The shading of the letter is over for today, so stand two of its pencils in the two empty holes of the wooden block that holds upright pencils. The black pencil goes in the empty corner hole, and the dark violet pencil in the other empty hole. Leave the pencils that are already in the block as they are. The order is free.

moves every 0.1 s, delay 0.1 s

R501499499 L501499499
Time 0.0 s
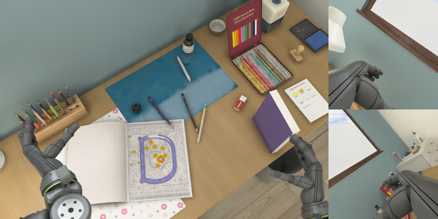C565 R568665300425506566565489575080t513490603i518589604m503590605r489590602l476588586e610723211 L444646310513520597599498487081t513510603i518411604m503411605r489410602l476412586e410617217

L500500499
Re500502505 L500503499e500504500
R500499499e501505509 L500508498e500509500
Re501508514 L501513498e500514500
Re502509517 L501516499e500518501
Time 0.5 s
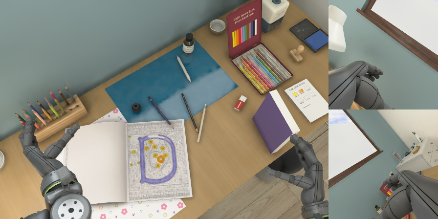C565 R569665300425506566565489575080t513490603i518589604m503590605r489590602l476588586e611725214 L444648310513521597599498487081t513510603i518411604m503411605r489410602l476412586e410620217

Re502511520 L501519499e500521501
Re503511521 L500521499e500523500
Re502511522 L500523499e500523500
Re502510521 L500522499e500523500
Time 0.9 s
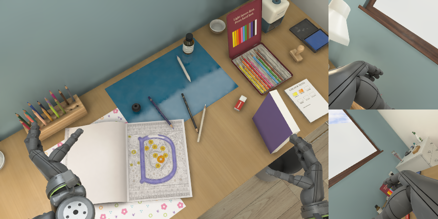C565 R569665300425506566565489575080t513490603i518589604m503590605r489590602l476588586e611729221 L444655310513521597599498487081t513510603i518411604m503411605r489410602l476412586e410628217

Re502509520 L501520499e500521500
Re502507517 L501517499e500519500
Re501506513 L501514498e500515500
R501500498 L500510498e500511501
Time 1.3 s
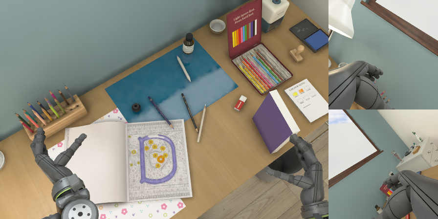C565 R568664300425506566565489575080t513490603i518589604m503590605r489590602l476588586e612731227 L444662310513521597599498487081t513510603i518411604m503411605r489410602l476412586e410635217

Le500506501
hold
hold
hold
Li499500500m500504500r500501500
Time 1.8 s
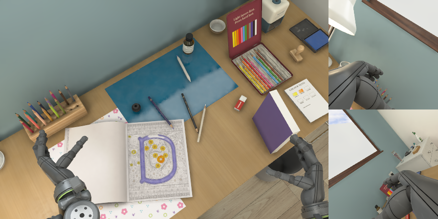C565 R569664300425506566565489575080t513490603i518589604m503590605r489590602l476588586e612732228 L444664310513521597599498487081t513510603i518411604m503411605r489410602l476412586e410636217

Li498500500m500524497r500515501l500505502
Li496500500m501545480r500540492l503528506
Li496500500m502544466r502552467l506550491
Lm501525463r502537454l505547467
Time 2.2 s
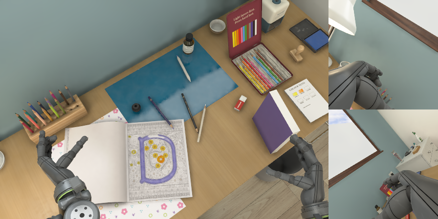C565 R569665300425506566565489575080t513490603i518589604m503590605r489590602l476588586e612732228 L444664310513521597599498487065t513510603i514411604m504455586r490452591l480443590e410636217

Lm501509477l502525462
Ll501504474
Lm500501497l501499493
L500500500t500498501i500502501r500500499l501499497
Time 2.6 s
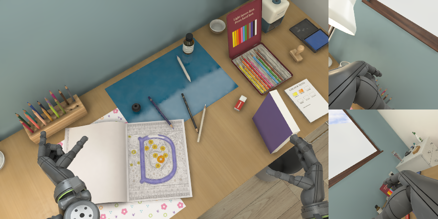C565 R569665300425506566565489575080t513490603i518589604m503590605r489590602l476588586e612732228 L444664310513521597599498487060t513511603i513412604m505464563r491466556l482468552e410636217

L500503505499501494500t500493501i500507499e501499501
L499508512497503487500t500490498i500512493e502497500
L498513518496504479500t500488494i500513488l500500499e501499501
L498517521495505473500i500511488e495510503
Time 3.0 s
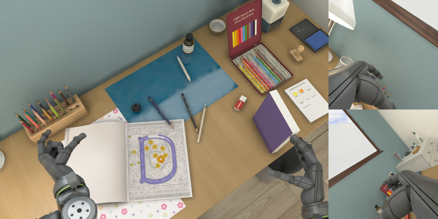C565 R569665300425506566565489575080t513490603i518589604m503590605r489590602l476588586e612732228 L444667314518521596598485485042t512500602i513427598m505464563r491466556l482467551e411636217

L500519521494506469500i501510493e489521504
L502520520494506467500t496505494i501510497e486527505
L505519518494506467500t499504489i501510499
L507518516495506467500t499500488i501511500
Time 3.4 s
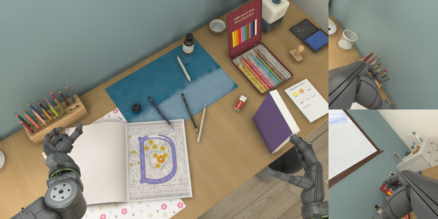C565 R569665300425506566565489575080t513490603i518589604m503590605r489590602l476588586e612732228 L445674322533518593583447481030t513494599i514439591m505464563r491466556l482467550e406644219

L510516514495506467500t500492492i500505501
L512515512496506467500t501489495i501504500
L514513510497506467500t501489498i500503500
L515512509497506467500t501491499
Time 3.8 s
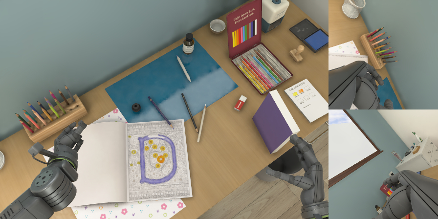C565 R569665300425506566565489575080t513490603i518589604m503590605r489590602l476588586e612732228 L449680327544506589553418479016t514484591i515446592m505464562r491466556l482467550e403654221

L516510508498506467500t501491500
L517508507498506467500t500499499i501503499r500500499
L518507506498505467500t500494497i502510495m500500498r500500498l500500498
L518505505499505467500t500499500i500499500m500499500r501500500l501500500
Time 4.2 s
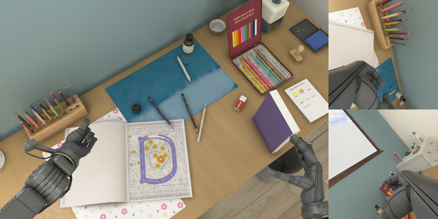C565 R569665300425506566565489575080t513490603i518589604m503590605r489590602l476588586e612732228 L455682330550489586514403480007t514477590i516451590m505464562r491466555l482467550e401661222

L519504505499504467500t500497501
L518502505499504467500i499495502m500500501r500500501l500500501
L517502505499503467500
L517500506500502466500
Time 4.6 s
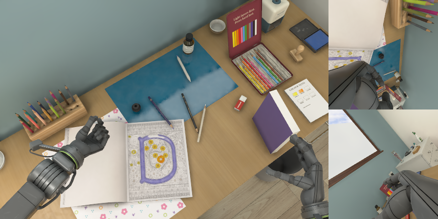C565 R569665300425506566565489575080t513490603i518589604m503590605r489590602l476588586e612732228 L461683332545471584473405481006t514474591i515448591m505463562r492467556l482467550e401668225

L516500506500500466500
L516500507499499466500
L515501507499498467500
L514503508498497467500
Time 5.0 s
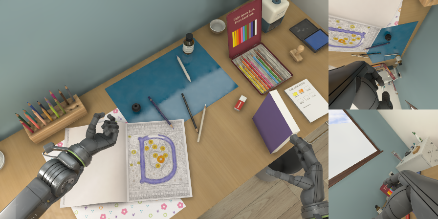C565 R569665300425506566565489575080t513490603i518589604m503590605r489590602l476588586e612732228 L466683335529455585437425482006t514474591i515448591m505464562r492467556l482467550e402676229

L514505510497495467500
L514506511495494468500
L514509513493493468500
L514512515491492469500
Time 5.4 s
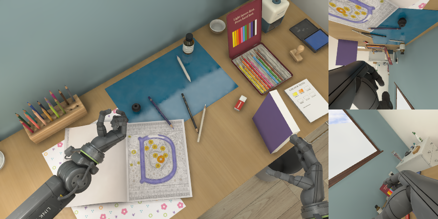C565 R569665300425506566565489575080t513490603i518589604m503590605r489590602l476588586e612732228 L469685339504453588413454480006t514474591i515448591m505464562r492467556l482467550e404687235

L516516517489490470500
L518519518487490471500
L520522520484489473500
L522525521481489475500
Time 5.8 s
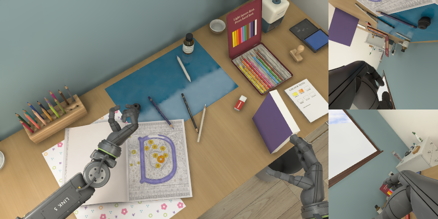C565 R569665300425506566565489575080t513490603i518589604m503590605r489590602l476588586e612732228 L474692346478470593405485473006t514474591i515448591m505464562r492467556l482467550e411697244

L525527522478489477500
L526528522475489479500
L526527522473490482500
L525526521472490484500
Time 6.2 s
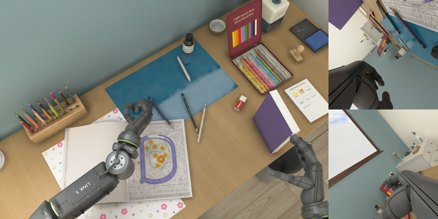C565 R569665300425506566565489575080t513490603i518589604m503590605r489590602l476588586e612732228 L482704355462506592408500462006t514474591i515448591m505464562r492467556l482467550e422703256

L523524519471491485500
L521523518470492485500
R500499499 L518520515470493485500
L515518512470493486500
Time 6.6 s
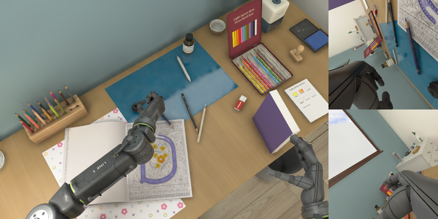C565 R569665300425506566565489575080t513490603i518589604m503590605r489590602l476588586e612732228 L490714362457544579412501452006t514474591i515448591m505464562r492467556l482467550e433702267

L513516509470493486500
L512515506470494485500
L511514502470495484500
L509514499471495483500
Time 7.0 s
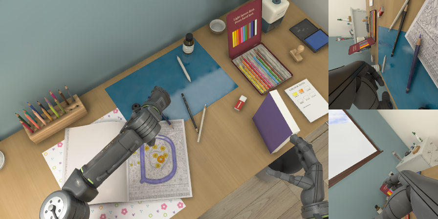C565 R569665300425506566565489575080t513490603i518589604m503590605r489590602l476588586e612732228 L494721364463576553416497445006t514474591i515448591m505464562r492467556l482467550e442698273

L509512495472496483500
L509511493473497484500
L508508492477498486500e516492509
L506506493483499489500e511492507
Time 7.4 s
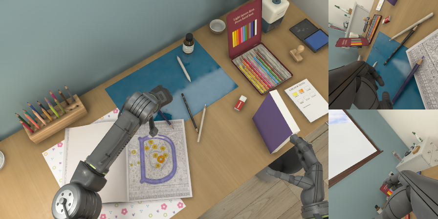C565 R569665300425506566565489575080t513490603i518589604m503590605r489590602l476588586e612732228 L498726361478595523418495443006t514474591i515448591m505464562r492467556l482467550e449696277

L504502495490499493500
L502500497
hold
hold
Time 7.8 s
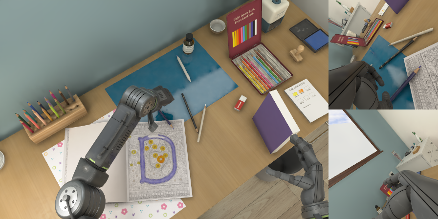C565 R569665300425506566565489575080t513490603i518589604m503590605r489590602l476588586e612732229 L499727360484598514418495443006t514474591i515448591m505464562r492467556l482467550e450695278

hold
hold
hold
L499499498
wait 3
L501507498
L502515498
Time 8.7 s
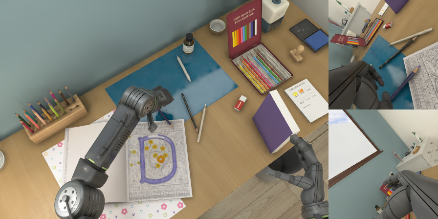C565 R569665300425506566565489575080t513490603i518589604m503590605r489590602l476588586e612732229 L499727359484598514418495443006t514474591i515448591m505464562r492467556l482467550e450695278

L502521497499500500500
L501521498
L501517498
L500513499
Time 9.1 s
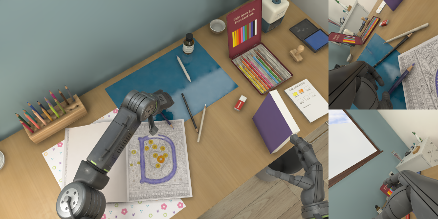C565 R569665300425506566565489575080t513490603i518589604m503590605r489590602l476588586e612732229 L499734359484598513418494443006t514474591i515448591m505464562r492467556l482467550e451698277

L500509499
L500506499
hold
hold
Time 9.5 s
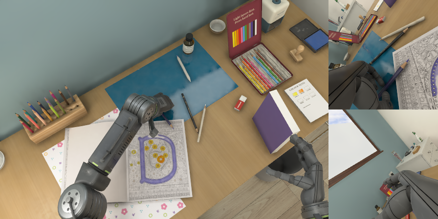C565 R569665300425506566565489575080t513490603i518589604m503590605r489590602l476588586e612732229 L499737359484598513418494443006t514474591i515448591m505464562r492467556l482467550e451700277

hold
L500500499t500497500i500501501
Lt500494500i500504501
hold
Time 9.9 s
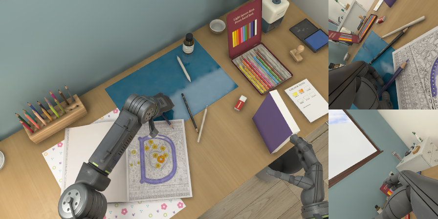C565 R569665300425506566565489575080t513490603i518589604m503590605r489590602l476588586e612732228 L499737359484598513418495443004t514472591i515448591m505464562r492467556l482467550e451700277

Li500505500
Lt500500499i500505500
Li500502499r500500499l500500499
Lt500499498m500500498r500500498l501500498
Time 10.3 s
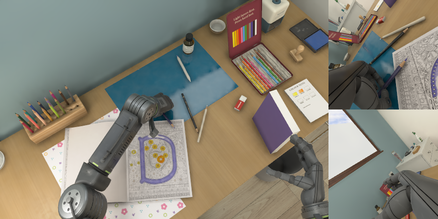C565 R569665300425506566565489575080t513490603i518589604m503590605r489590602l476588586e612732228 L499737359484598513418495443000t514470591i515453592m505464562r492467556l482467550e451700277

Lt501496498i500502499m500500497r500500497
Li500502500l501500498
Lm500500498r500499498
Lt500498500m500500498l500499498
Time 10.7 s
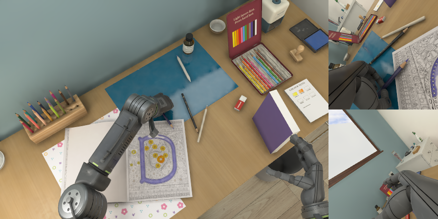C565 R569664300425506566565489575080t513490603i518589604m503590605r489590602l476588586e612732228 L499737359484598513418495443000t514469590i515453591m505464559r492467553l483467548e451700277

hold
L500500499r500499499
L500498499
L500494499
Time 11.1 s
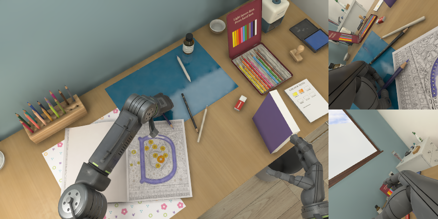C565 R569665300425506566565489575080t513490603i518589604m503590605r489590602l476588586e612732228 L499737359484598513418495443000t514469591i515453591m505464558r492465551l482466546e451700277

L500490499
L500486499
L500485498
L500484499
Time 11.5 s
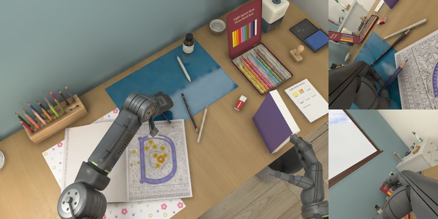C565 R569665300425506566565489575080t513490603i518589604m503590605r489590602l476588586e612732229 L499734359484598513418494443000t514469591i515452592m505464558r492465551l482466546e450698277

L500488499
hold
hold
hold
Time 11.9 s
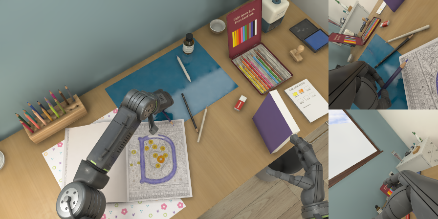C565 R569665300425506566565489575080t513490603i518589604m503590605r489590602l476588586e612732229 L499731359484598513418494443000t514469591i515452592m505464558r492465551l482466546e450697277

L502494508503499495500
L504489519507497490500
L506484530512494484500
L506482537515492480500
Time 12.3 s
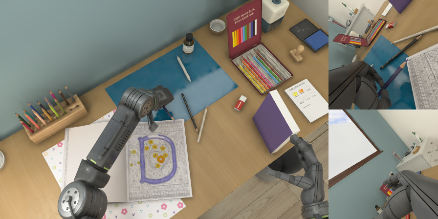C565 R569665300425506566565489575080t513490603i518589604m503590605r489590602l476588586e612732229 L501728365494598519420506440000t514469591i515453592m505464558r492465551l482466546e452697278

L505481540517490478500
L504481541518489478500
L502482539519487479500t501497499i501503498
L501484536519485480500
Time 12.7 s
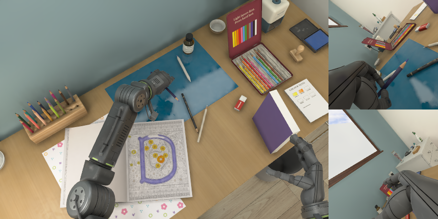C565 R569665300425506566565489575080t513490603i518589604m503590605r489590602l476588586e612732229 L503721380515591539434539436000t514469591i515453592m505464558r492465551l482466546e457699279

L500487532518483481500
L501489529518483481500
L500490525518482481500
L501490521517481481500
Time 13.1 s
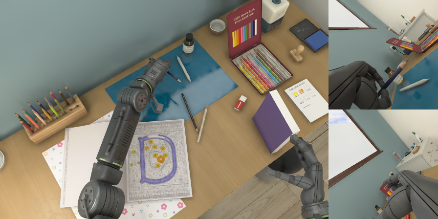C565 R569665300425506566565489575080t513490603i518589604m503590605r489590602l476588586e612732229 L503717392525575561459565436000t515469591i516453591m505464558r492465551l482466546e464702279

L501489516516481481500
L501486512516481481500
L500485507516481481500
L497484503515481481500
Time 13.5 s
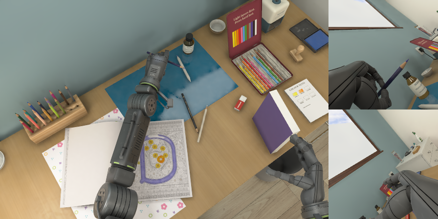C565 R569665300425506566565489575080t513490603i518589604m503590605r489590602l476588586e612732229 L503711398524556579490582444000t515469591i516453591m505464558r492465551l482466546e474707278

L492484499515481481500
L488482496514481481500
L482480494514480480500
L478480492513480480500
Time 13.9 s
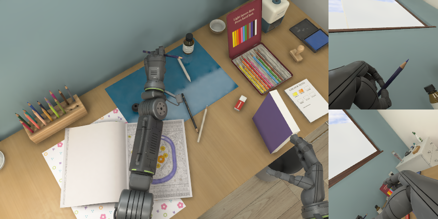C565 R569665300425506566565489575080t513490603i518589604m503590605r489590602l476588586e612732229 L500705398516537592522589460000t515469591i516453591m505464558r492465551l482466546e485711276

L473480489513480479500
L469481487512480479500
L464482485512480479500e506501498
L459484483511479480500e500501499
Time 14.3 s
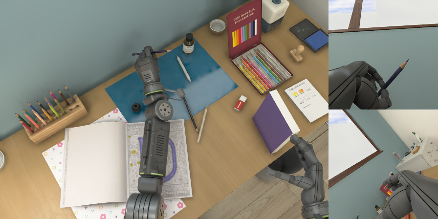C565 R569665300425506566565489575080t513490603i518589604m503590605r489590602l476588586e612732229 L489698395501521598551584482000t515469591i516453591m505464558r492465551l482466546e490712274

L455487480511479480500e496502500
L452490478510478480500e497501500
L450493476510478480500
L448496474509478480500
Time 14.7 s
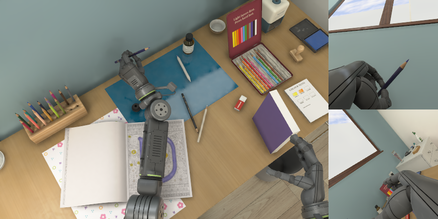C565 R569665300425506566565489575080t513490603i518589604m503590605r489590602l476588586e612732228 L472694388479511597571570507000t515469591i516453591m505464558r492465551l482466546e489714273

L447499472509478480500e495502500
L447503469508477480500e494502501
L446507467507477480500
L447509465507477480500
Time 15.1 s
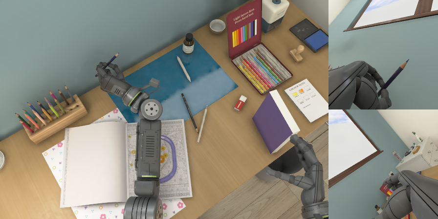C565 R569665300425506566565489575080t513490603i518589604m503590605r489590602l476588586e612732229 L453695378457510590580550533000t515469591i516453591m505464558r492465551l482466546e488715273

L449512464506477481500
L454513465505479483500
L462513469504482485500
L470511474504485488500
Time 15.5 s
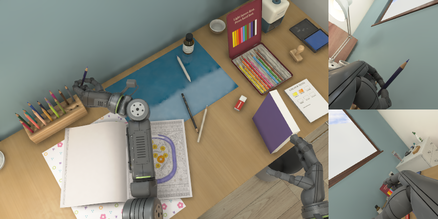C565 R569665300425506566565489575080t513490603i518589604m503590605r489590602l476588586e612732229 L436700366439516578578530555000t515469591i516453591m505464558r492465551l482466546e488716272

L479508480503489491500
L484506484502492494500
L488505487501494495500
L490504490501495496500
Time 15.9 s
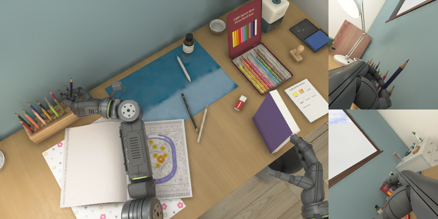C565 R569665300425506566565489575080t513490603i518589604m503590605r489590602l476588586e612732229 L429703360432519571574521564000t515469591i516453591m505464558r492465551l482466546e487717272

L494502493501496497500
hold
hold
hold
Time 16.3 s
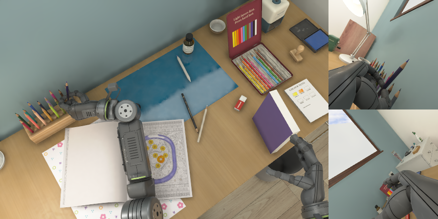C565 R569665300425506566565489575080t513490603i518589604m503590605r489590602l476588586e612732229 L428704359430521569572519567000t515469591i516453591m505464558r492465551l482466546e487716272

L499501500
L499502501501500499500
L499504501
L500504501501500498500
hold
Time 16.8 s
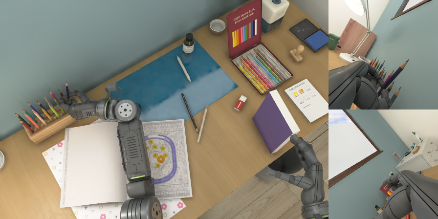C565 R569665300425506566565489575080t513490603i518589604m503590605r489590602l476588586e612732229 L427705359431521569572517567000t515469591i516453591m505464558r492465551l482466546e487716273

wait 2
L500500499
L501501500
L502502500
L502501500
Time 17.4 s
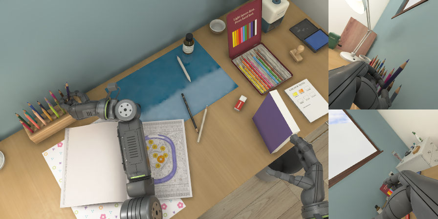C565 R569665300425506566565489575080t513490603i518589604m503590605r489590602l476588586e612732229 L428706360431521569572517567000t515469591i516453591m505464558r492465551l482466546e487716273

L502501500
hold
L501500500
hold
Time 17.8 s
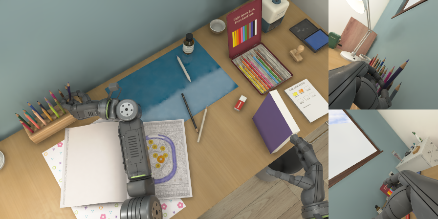C565 R569665300425506566565489575080t513490603i518589604m503590605r489590602l476588586e612732229 L428707360431521569572517567000t515469591i516453591m505464558r492465551l482466546e487715273

hold
hold
L499499498502499499500
L498499497503497497500
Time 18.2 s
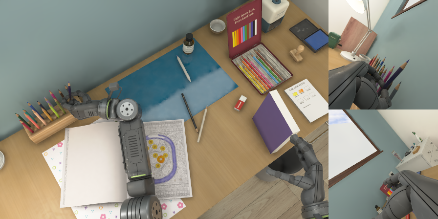C565 R569665300425506566565489575080t513490603i518589604m503590605r489590602l476588586e612732229 L428707360431521569572516567000t515469591i516453591m505464558r492465551l482466546e487715273

L496499496505496495500
L495498496505495493500
L494499496506495492500
L494499496506495491500
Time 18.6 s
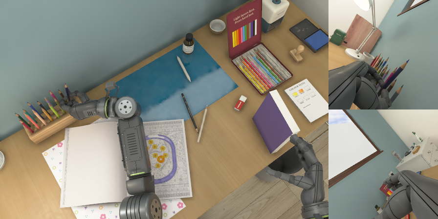C565 R569665300425506566565489575080t513490603i518589604m503590605r489590602l476588586e612732229 L427707359429522566569507572000t515469591i516453591m505464558r492465551l482466546e487712275

L494499496505495491500
L495499496505495492500
L496500496504496494500
L497501496503497495500e502492503
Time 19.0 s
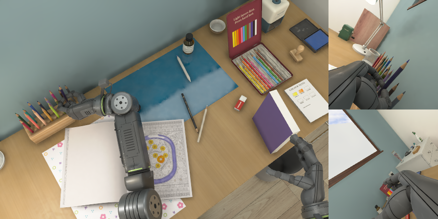C565 R569665300425506566565489575080t513490603i518589604m503590605r489590602l476588586e612732229 L425707358427525564565495576000t515469591i516453591m505464558r492465551l482466546e486709276

L498504498e502494502
L499506499
R500500499 L500509499
L500510498
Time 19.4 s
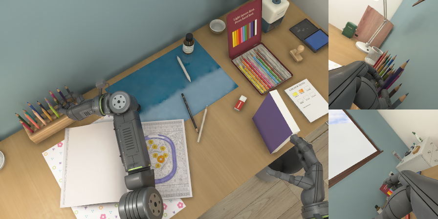C565 R569665300425506566565489575080t513490603i518589604m503590605r489590602l476588586e612732228 L424709358427526563564493577000t515469591i516453591m505464558r492465551l482466546e487708277

L500511498
L500511499
L500511499
L500511499
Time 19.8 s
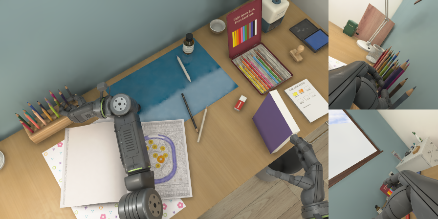C565 R569665300425506566565489575080t513490603i518589604m503590605r489590602l476588586e612732228 L424713358427526563564493577000t515469591i516453591m505464558r492465551l482466546e486709276

L500510499
L500508499
hold
hold
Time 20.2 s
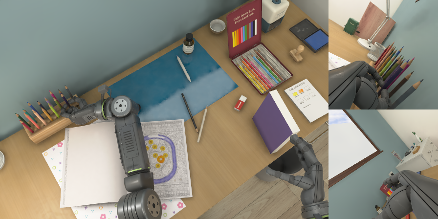C565 R569665300425506566565489575080t513490603i518589604m503590605r489590602l476588586e612732228 L424717358427526563564493577000t515469591i516453591m505464558r492465551l482466546e486710276

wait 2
L500500498t501499500i500501500
L501500498t499500500i500501500
Lt500501500i500499500
Lt500502500i500498500
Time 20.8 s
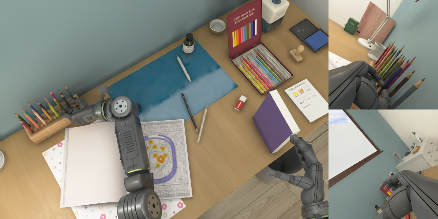C565 R569665300425506566565489575080t513490603i518589604m503590605r489590602l476588586e612732228 L424717358427526563564493577000t514470591i516453592m505464558r492465551l482466546e486710276

Lt501502500i500497500
Lt500503500
Li500498500m500500502r500500501l500500501
Li499498500m500500503r500501502l500501502
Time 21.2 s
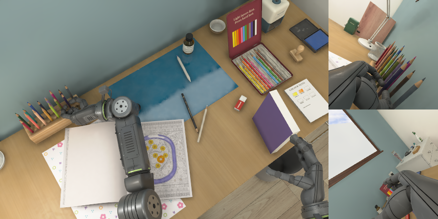C565 R569665300425506566565489575080t513490603i518589604m503590605r489590602l476588586e612732228 L425717358427526563564493577003t515472591i516450592m505464558r492465551l482466546e486710276

Lm500500503r500501503l500501502
Lm500500503l500501502
Lr500500502
L501499498l500500501
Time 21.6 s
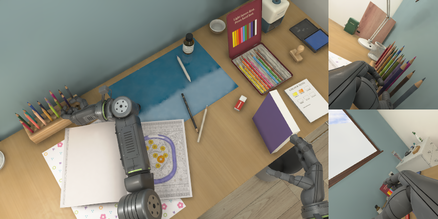C565 R569665300425506566565489575080t513490603i518589604m503590605r489590602l476588586e612732228 L425717358427526563564493577005t514474591i515448592m505464562r492466554l482467549e486710276

L505497494l500500501
L512495490e507511493
L522491495499504504500e506515491
L531489507497509508500e501512493
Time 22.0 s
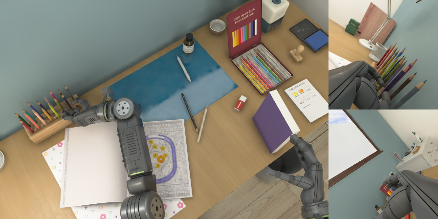C565 R569665300425506566565489575080t513490603i518589604m503590605r489590602l476588586e612732228 L428715356427526564565494576005t514474591i515448592m505464562r492466555l482467550e488714273

L538487520496515513500e498508496
L542485529495519516500e499502499
L544485533494522518500
L544485535494524518500
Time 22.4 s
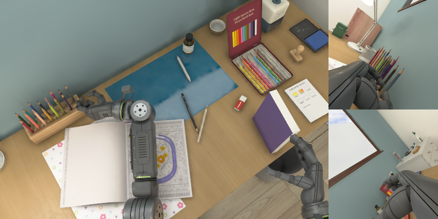C565 R569665300425506566565489575080t513490603i518589604m503590605r489590602l476588586e612732228 L443710365438518576578511561005t514474591i515448592m505464562r492466555l482467550e488716272

L542486534494524518500
L541486533494524518500
L539487532494524519500
L538488530494524519500
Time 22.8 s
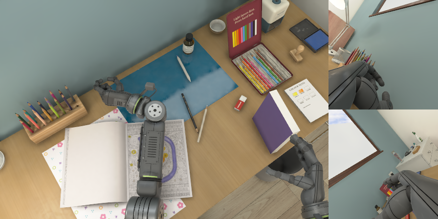C565 R569665300425506566565489575080t513490603i518589604m503590605r489590602l476588586e612732228 L458706378458513590587533536005t514474591i515448592m505464562r492466555l482467550e489715273

L536489529494523519500
L534490527493523519500
L532492526492523519500
L531493524492523519500
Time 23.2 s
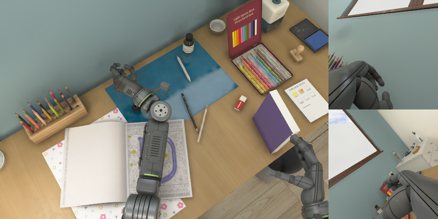C565 R569665300425506566565489575080t513490603i518589604m503590605r489590602l476588586e612732228 L471703388481514597583555508005t514474591i515448592m505464562r492466555l482467550e487713274

L529495521492523519500
L528497519492523519500
L527498516492523519500
L525499514491522519500
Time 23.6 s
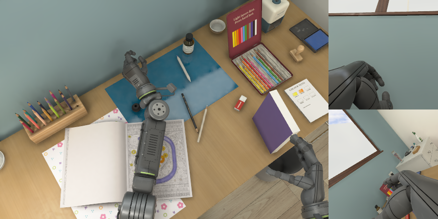C565 R569665300425506566565489575080t513490603i518589604m503590605r489590602l476588586e612732228 L482702396503522598567572482005t514474591i515448592m505464562r492466555l482467550e484712275

L524501511491522519500
L523502509491522519500
L522504505490522519500
L521506502490522519500
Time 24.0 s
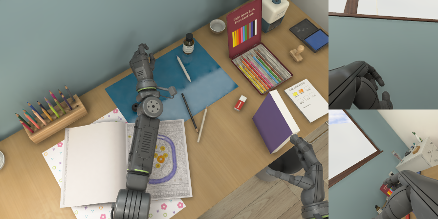C565 R569665300425506566565489575080t513490603i518589604m503590605r489590602l476588586e612732228 L492703400521536591541581459005t514474591i515448592m505464562r492466555l482467550e480710277

L521506499491522519500e498493503
L520507496491522519500e501491504
L519507493491521518500e501492504
L517508490490519517500
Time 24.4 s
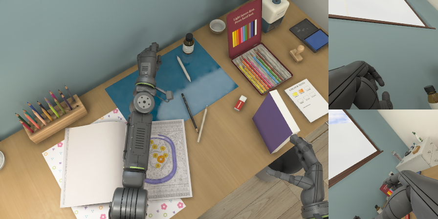C565 R569665300425506566565489575080t513490603i518589604m503590605r489590602l476588586e612732228 L500707399533552579509582443005t514474591i515448592m505464562r492466555l482467550e480708278

L516510488490519516500
L516511485490520517500
L517512481490521517500
L517513478490521518500
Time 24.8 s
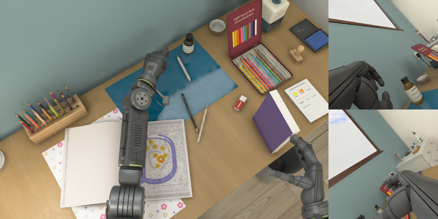C565 R569665300425506566565489575080t513490603i518589604m503590605r489590602l476588586e612732228 L506712394538568563478573435005t514474591i515448592m505464562r492466555l482467550e477706279

L518513476489521518500
L518514474489522518500
L518513471489522518500
L518513469489522518500
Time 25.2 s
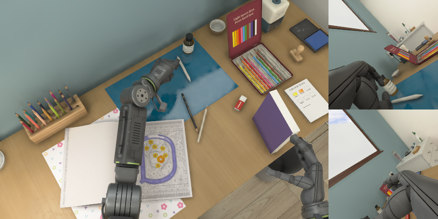C565 R569665300425506566565489575080t513490603i518589604m503590605r489590602l476588586e612732228 L512718385535583543447556436005t514474591i515448592m505464562r492466555l482467550e475704280

L517513467489522518500
L517513466489522518500
L518513465489521518500
L518512464490521518500e505489504
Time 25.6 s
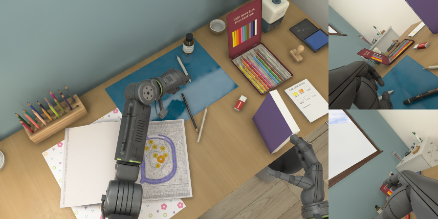C565 R569665300425506566565489575080t513490603i518589604m503590605r489590602l476588586e612732228 L518723373523594524421533448005t514474591i515448592m505464562r492466555l482467550e476701280

L517510466491519517500e503489504
L515508470492517516500e503487504
L512506476493513513500e505487504
L509504481495510510500e504489504
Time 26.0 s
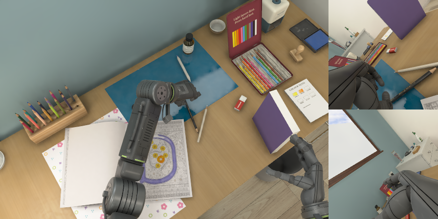C565 R569665300425506566565489575080t513490603i518589604m503590605r489590602l476588586e612732228 L523727362507599511408511463005t514474591i515448592m505464562r492466555l482467550e477698281

L506502488497506505500e504493502
hold
L501499497499501500500
hold
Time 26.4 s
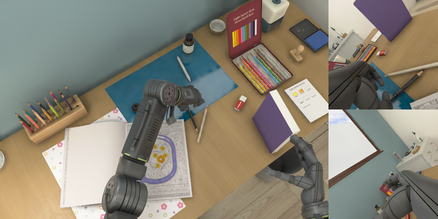C565 R569665300425506566565489575080t513490603i518589604m503590605r489590602l476588586e612732228 L524728359503600508405505468005t514474591i515448592m505464562r492466555l482467550e477697282

hold
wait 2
L500507499
L500515499501500500500e498503499
L500521498
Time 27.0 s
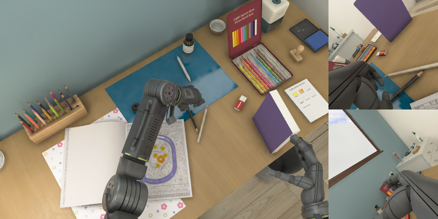C565 R569665300425506566565489575080t513490603i518589604m503590605r489590602l476588586e612732228 L524729359503600508405505468005t514474591i515448592m505464562r492466555l482467550e477697282

L499520498
L500516498
L500512499
L500508499
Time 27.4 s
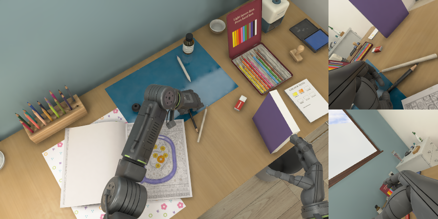C565 R569665300425506566565489575080t513490603i518589604m503590605r489590602l476588586e612732228 L524736359503600508405505468005t514474591i515448592m505464562r492466555l482467550e477699281

L500506499
hold
hold
Lt501500500
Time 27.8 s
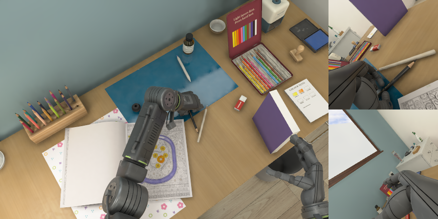C565 R569665300425506566565489575080t513490603i518589604m503590605r489590602l476588586e612732228 L524738360503600508405505468005t514473590i515448592m505464562r492466555l482467550e477699281

hold
hold
L499501498t500496500i500505500
hold
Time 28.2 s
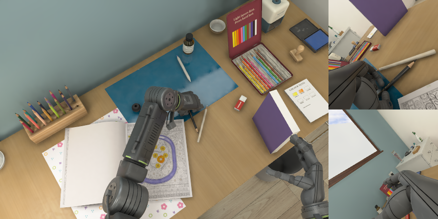C565 R569665300425506566565489575080t513490603i518589604m503590605r489590602l476588586e612732228 L524738360503600508405505468005t515473590i515448591m505464562r492466555l482467550e477700281

Li501505500
Lt500498500i500504500
L500501499t500498500
Lt500500499i500501499
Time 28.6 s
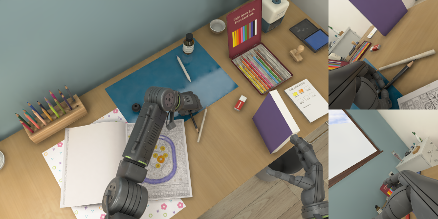C565 R569665300425506566565489575080t513490603i518589604m503590605r489590602l476588586e612732228 L524738359503600508405505468000t514470590i516453591m505464562r492466555l482467550e477700281

Lm500500498r500500498l501499498
Lt500498499i500502499
Li500502500m500500497r500500497
Ll500500498
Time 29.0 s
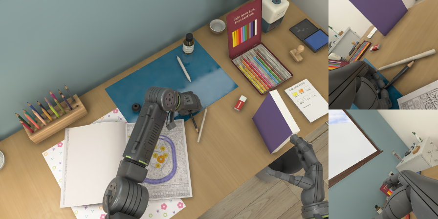C565 R569665300425506566565489575080t513490603i518589604m503590605r489590602l476588586e612732228 L524738360503600508405505468000t514470589i516454591m505464560r492466553l482467548e477700281

hold
Lm500499498r500499499
L498500498499499499500
L497500498496497499500
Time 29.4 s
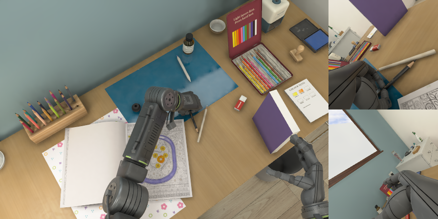C565 R569665300425506566565489575080t513490603i518589604m503590605r489590602l476588586e612732228 L524738359503600508405506468000t514470590i516454591m505463558r492465551l482467546e477700281

L495499497493495497500
L494499497490493496500
L492499496489491495500e498493503
L492498496489490495500e495493503
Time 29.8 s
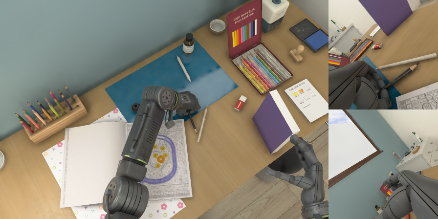C565 R569665300425506566565489575080t513490603i518589604m503590605r489590602l476588586e612732228 L523738359507600498408506460000t514470590i516454591m505463557r492465551l482467546e477698281

L491497496489489495500e492497500
L491495495490488495500e490503499
L491492494492487495500
L492488493494487496500
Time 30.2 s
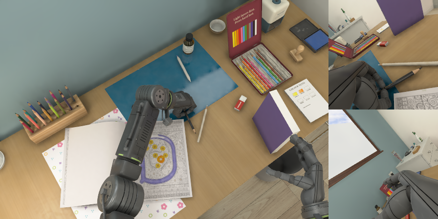C565 R569665300425506566565489575080t513490603i518589604m503590605r489590602l476588586e612732228 L520737357514598487416505447000t514469590i516454591m505463557r492465551l482467546e473699281

L492485494496488497500
L493484494498490499500
L496487495499493500500
L498492497500497500500
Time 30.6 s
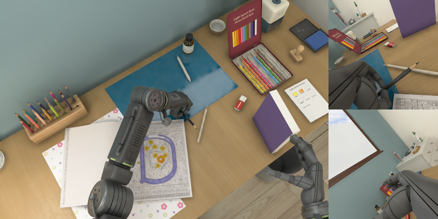C565 R569665300425506566565489575080t513490603i518589604m503590605r489590602l476588586e612732228 L517732355518597486423505436000t514469590i516454591m505463557r492465551l482467546e466703279

hold
hold
hold
L497494508503496496500
L494489519506491493500
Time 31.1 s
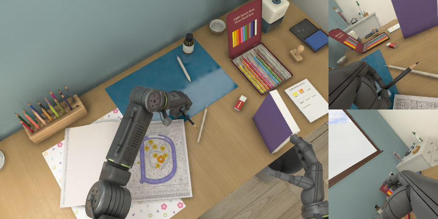C565 R569665300425506566565489575080t513490603i518589604m503590605r489590602l476588586e612732228 L517731355519597486424506435000t514469590i516454591m505463557r492465551l482467546e466703279

L491484531510486488500
L491482538513483486500
L492482541515481484500
L493483541516480484500
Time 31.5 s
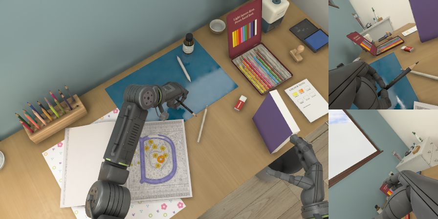C565 R569665300425506566565489575080t513490603i518589604m503590605r489590602l476588586e612732228 L515725367533594502438524426000t514469590i516454591m505463557r492465551l482467546e466702280

L494485538516479484500e505504499
L495487536517479484500e506505499
L495487532517479484500t501498500i500503499e508508498
L494487529517479484500
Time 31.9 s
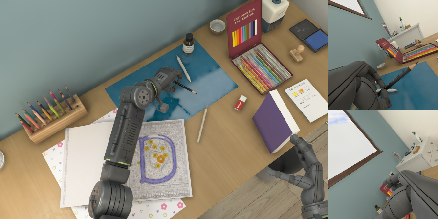C565 R569665300425506566565489575080t513490603i518589604m503590605r489590602l476588586e612732228 L513720382547583529464548420000t514469590i516454591m505463557r492465551l482467546e468703279

L493487525516478484500
L492487522515478484500
L490485518515478484500
L488484514515478484500
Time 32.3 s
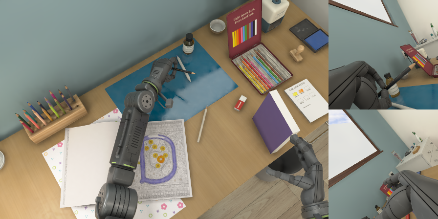C565 R569665300425506566565489575080t513490603i518589604m503590605r489590602l476588586e612732228 L511715392551566556495567426000t515470590i516454592m505463557r492465551l482467546e472707278

L484483510515477484500
L481482507514477484500
L477484503513477484500
L473484500512477484500
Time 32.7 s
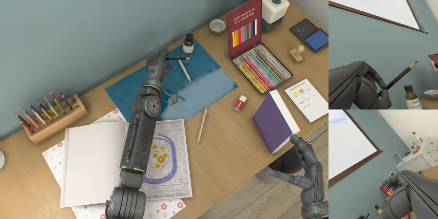C565 R569665300425506566565489575080t513490603i518589604m503590605r489590602l476588586e612732228 L505708398543545578528576441000t515470590i516454592m505463557r492465551l482467546e481711276

L469485497512476483500
L466485494511476483500
L463486491511476483500
L461487488510476483500
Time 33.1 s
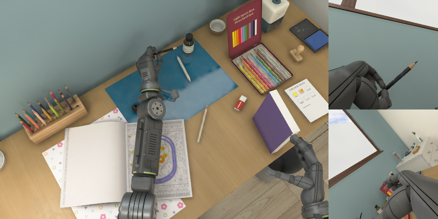C565 R569665300425506566565489575080t513490603i518589604m503590605r489590602l476588586e612732228 L493702398526526593556574463000t515470590i516454592m505463557r492465551l482467546e487713274

L458489485510476483500
L456491482509476483500e503501499
L454494480509476483500e497502499
L452496477509476483500e497501500
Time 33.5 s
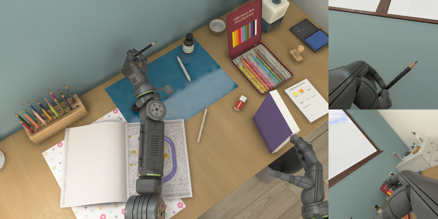C565 R569665300425506566565489575080t513490603i518589604m503590605r489590602l476588586e612732228 L477698393503511599577563491000t515470590i516454592m505463557r492465551l482467546e489714273

L451498474509475483500e497501500
L452500471508475483500e496501500
L451502468508475483500
L451505467508475483500
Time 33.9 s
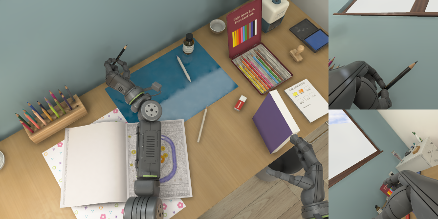C565 R569665300425506566565489575080t513490603i518589604m503590605r489590602l476588586e612732228 L459698384475504597587545521000t515470590i516454592m505463557r492465551l482467546e488715273

L452507464508475484500
L455509464507476485500
L462509466505479487500
L470508472504483489500
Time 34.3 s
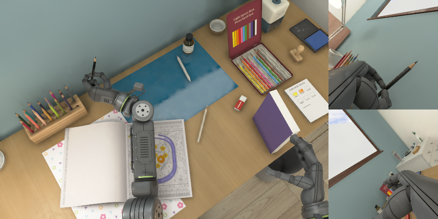C565 R569665300425506566565489575080t513490603i518589604m503590605r489590602l476588586e612732228 L442701372449502586584526549000t515470590i516454592m505463557r492465551l482467546e488716272

L478507478503487492500
L484505483503489494500
L488504486502492495500
L490503488502493496500
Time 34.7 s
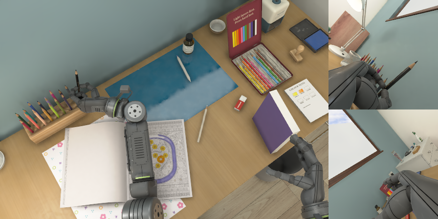C565 R569665300425506566565489575080t513490603i518589604m503590605r489590602l476588586e612732228 L434703365437505577577516562000t515470590i516454592m505463557r492465551l482467546e488716272

L494502492
hold
L499499498
hold
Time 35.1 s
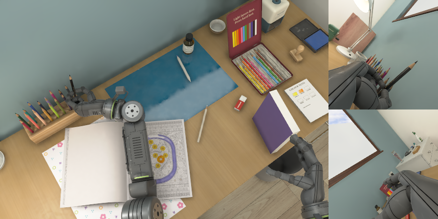C565 R569665300425506566565489575080t513490603i518589604m503590605r489590602l476588586e612732228 L432704362433506574574513566000t515470590i516454592m505463557r492465551l482467546e488716272

hold
L500501499499500502500
L500502499499500504500
L500502499498501505500
L500502500498501504500
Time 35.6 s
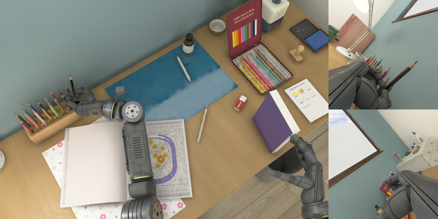C565 R569665300425506566565489575080t513490603i518589604m503590605r489590602l476588586e612732228 L432705362433504574574515566000t515470590i516454592m505463557r492465551l482467546e487717272

hold
L500500499
hold
hold
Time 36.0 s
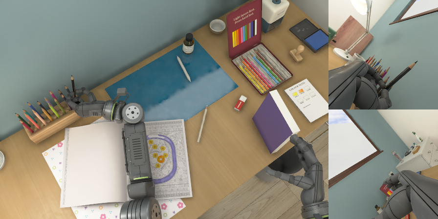C565 R569665300425506566565489575080t513490603i518589604m503590605r489590602l476588586e612732228 L432705362434504575574519565000t515470590i516454592m505463557r492465551l482467546e487717272

L500500499501500501500
L501501500
L501501500
L501501500
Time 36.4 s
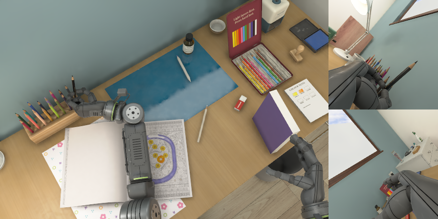C565 R569665300425506566565489575080t513490603i518589604m503590605r489590602l476588586e612732228 L432706363434503575574519565000t515470590i516454592m505463557r492465551l482467546e486717272

L501501500
L501501500
L501500500
hold
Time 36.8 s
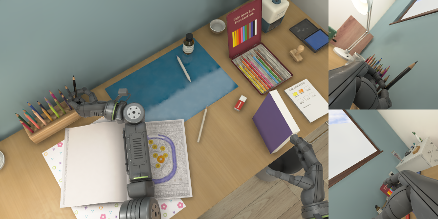C565 R569665300425506566565489575080t513490603i518589604m503590605r489590602l476588586e612732228 L432706363434503575574519565000t515470590i516454592m505463557r492465551l482467546e486717272

hold
hold
L499499497502500498500
L498499496503499497500
L497499495505497495500
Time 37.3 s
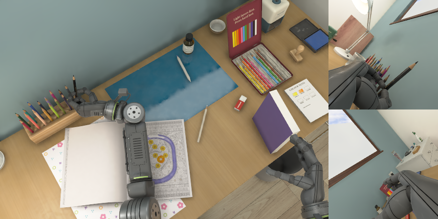C565 R569665300425506566565489575080t513490603i518589604m503590605r489590602l476588586e612732228 L432706363434503575574516565000t515470590i516454592m505463557r492465551l482467546e486717272

L495499495507496493500
L495499495508496492500
L495499494507496492500
L495500495506496493500
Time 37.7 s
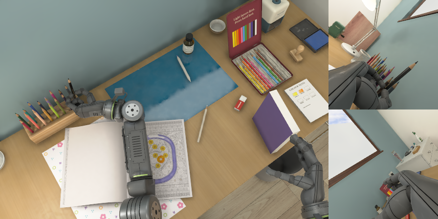C565 R569665300425506566565489575080t513490603i518589604m503590605r489590602l476588586e612732228 L431706361430502572572504570000t515470590i516454592m505463557r492465551l482467546e487715273

L496501495505496494500
L497503497
L499505498
L499508498
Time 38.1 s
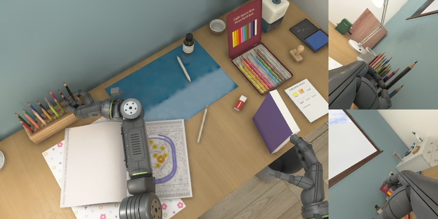C565 R569665300425506566565489575080t513490603i518589604m503590605r489590602l476588586e612732228 L429708360428503569569498572000t515470590i516454592m505463557r492465551l482467546e486713274

L500510498
L500512498
L500512499
L500512499
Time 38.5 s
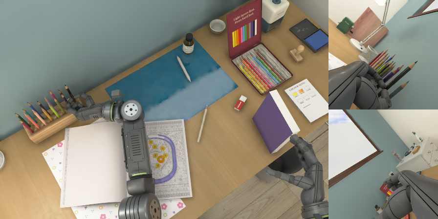C565 R569665300425506566565489575080t513490603i518589604m503590605r489590602l476588586e612732228 L429712360428503569569498572000t515470590i516454592m505463557r492465551l482467546e486714274

L500511499
L500510499
L500508499
hold
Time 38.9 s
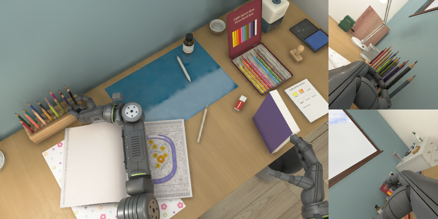C565 R569665300425506566565489575080t513490603i518589604m503590605r489590602l476588586e612732228 L429716360428503569569498572000t515470590i516454592m505463557r492465551l482467546e485714274

L500501498501500499500
hold
hold
L500499499
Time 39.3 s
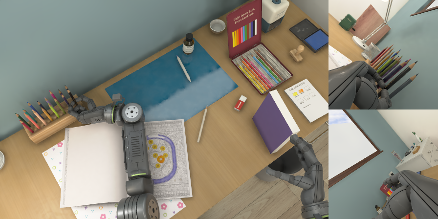C565 R569665300425506566565489575080t513490603i518589604m503590605r489590602l476588586e612732228 L429716360428503569569497572000t515470590i516454592m505463557r492465551l482467546e485714274

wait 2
L500500498
Lt500499500i500501500
Lt500501500i500499500
Lt500502500
Lt500502500i500498500
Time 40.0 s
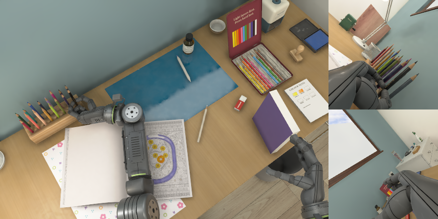C565 R569665300425506566565489575080t513490603i518589604m503590605r489590602l476588586e612732228 L429717360428503569569497572000t514471591i516453592m505463557r492465551l482467546e485714274

Lt500503500i499497500
Li499495500m500500501r500500501l500500501
Lt500501500m500501503r500500502
Ll500501502
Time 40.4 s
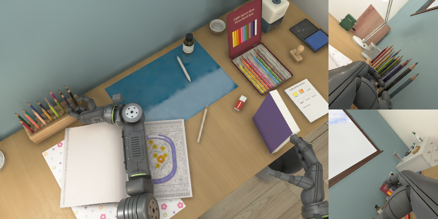C565 R569665300425506566565489575080t513490603i518589604m503590605r489590602l476588586e612732228 L429717360428503569569497572005t514473591i515449592m505463558r492465552l482467547e485714274

L503494496m500501503r500500502l500501502
L507487492m500500502
L510478488l500500501e508512492
L512471487m500499501r500501501e503513491
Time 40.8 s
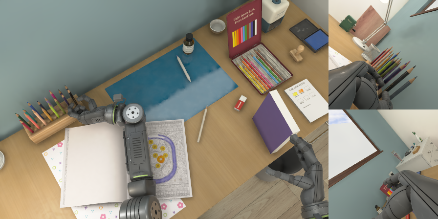C565 R569665300425506566565489575080t513490603i518589604m503590605r489590602l476588586e612732228 L431713358428503569569497572005t514473591i515448592m505464561r492465554l482468549e487717272

L512464488l500500501e499509494
L511457489e500503498
L509457491e501497501
L507463492e502495503
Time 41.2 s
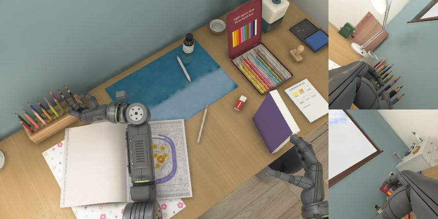C565 R569665300425506566565489575080t513490603i518589604m503590605r489590602l476588586e612732228 L435699354428503569569497572005t514473591i515448592m505463562r492466555l482468550e488719270

L504474495
hold
hold
hold
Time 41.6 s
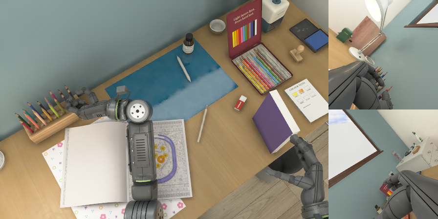C565 R569665300425506566565489575080t513490603i518589604m503590605r489590602l476588586e612732228 L436693353428503569569497572005t514473591i515448592m505463562r492466555l482468550e488718271

L501498499500501500500t500501500
L505494499500504500500t500506500i500494500e499504498
L512488501500509500500t499512501i499489500e499507496
L519481502500514501500t498514501i498486499e499510493
L524477503500518501500t499511500e498510493
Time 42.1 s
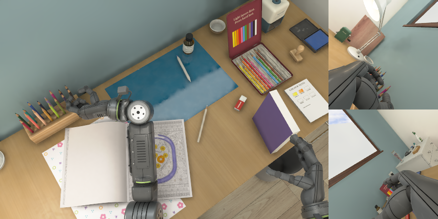C565 R569665300425506566565489575080t513490603i518589604m503590605r489590602l476588586e612732228 L439690354433503574574497567017t514481591i514440592m505463562r492466555l482468550e488720270

L526475503500520500500e500509493
L525475504500520500500t500502499i500498500e499507495
L521479503500516500500e500504497
L516484502500512501500
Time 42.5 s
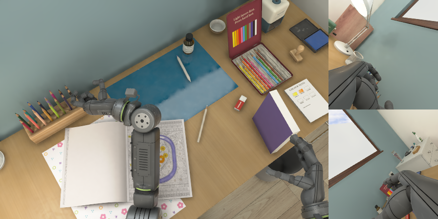C565 R569665300425506566565489575080t513490603i518589604m503590605r489590602l476588586e612732228 L449682356452503587587497548029t513489591i513432591m505463562r492466555l482468550e488723268

L509491501500507500500
hold
L501499499501501500500
hold
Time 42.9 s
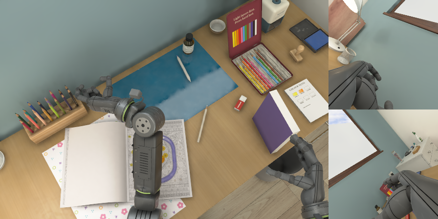C565 R569665300425506566565489575080t513490603i518589604m503590605r489590602l476588586e612732228 L452679357459503591591497541029t513489591i513432591m505463562r492466555l482468550e489723267

hold
L499499499
hold
hold
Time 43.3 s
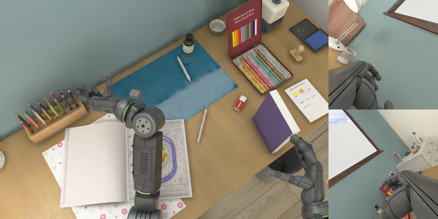C565 R569665300425506566565489575080t513490603i518589604m503590605r489590602l476588586e612732228 L452679357459503591591497541029t513489591i513432591m505463562r492466555l482468550e489723267

hold
hold
hold
hold
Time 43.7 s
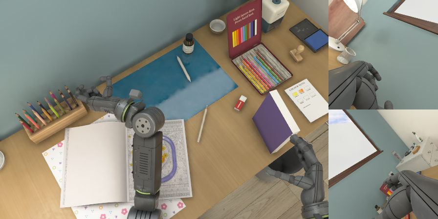C565 R569665300425506566565489575080t513490603i518589604m503590605r489590602l476588586e612732228 L452679357459503591591497541029t513489591i513432591m505463562r492466555l482468550e489723267

hold
hold
hold
hold
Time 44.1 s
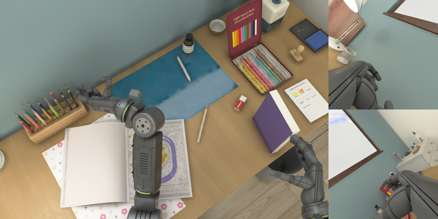C565 R569665300425506566565489575080t513490603i518589604m503590605r489590602l476588586e612732228 L452679357459503591591497541029t513489591i513432591m505463562r492466555l482468550e489723267

done
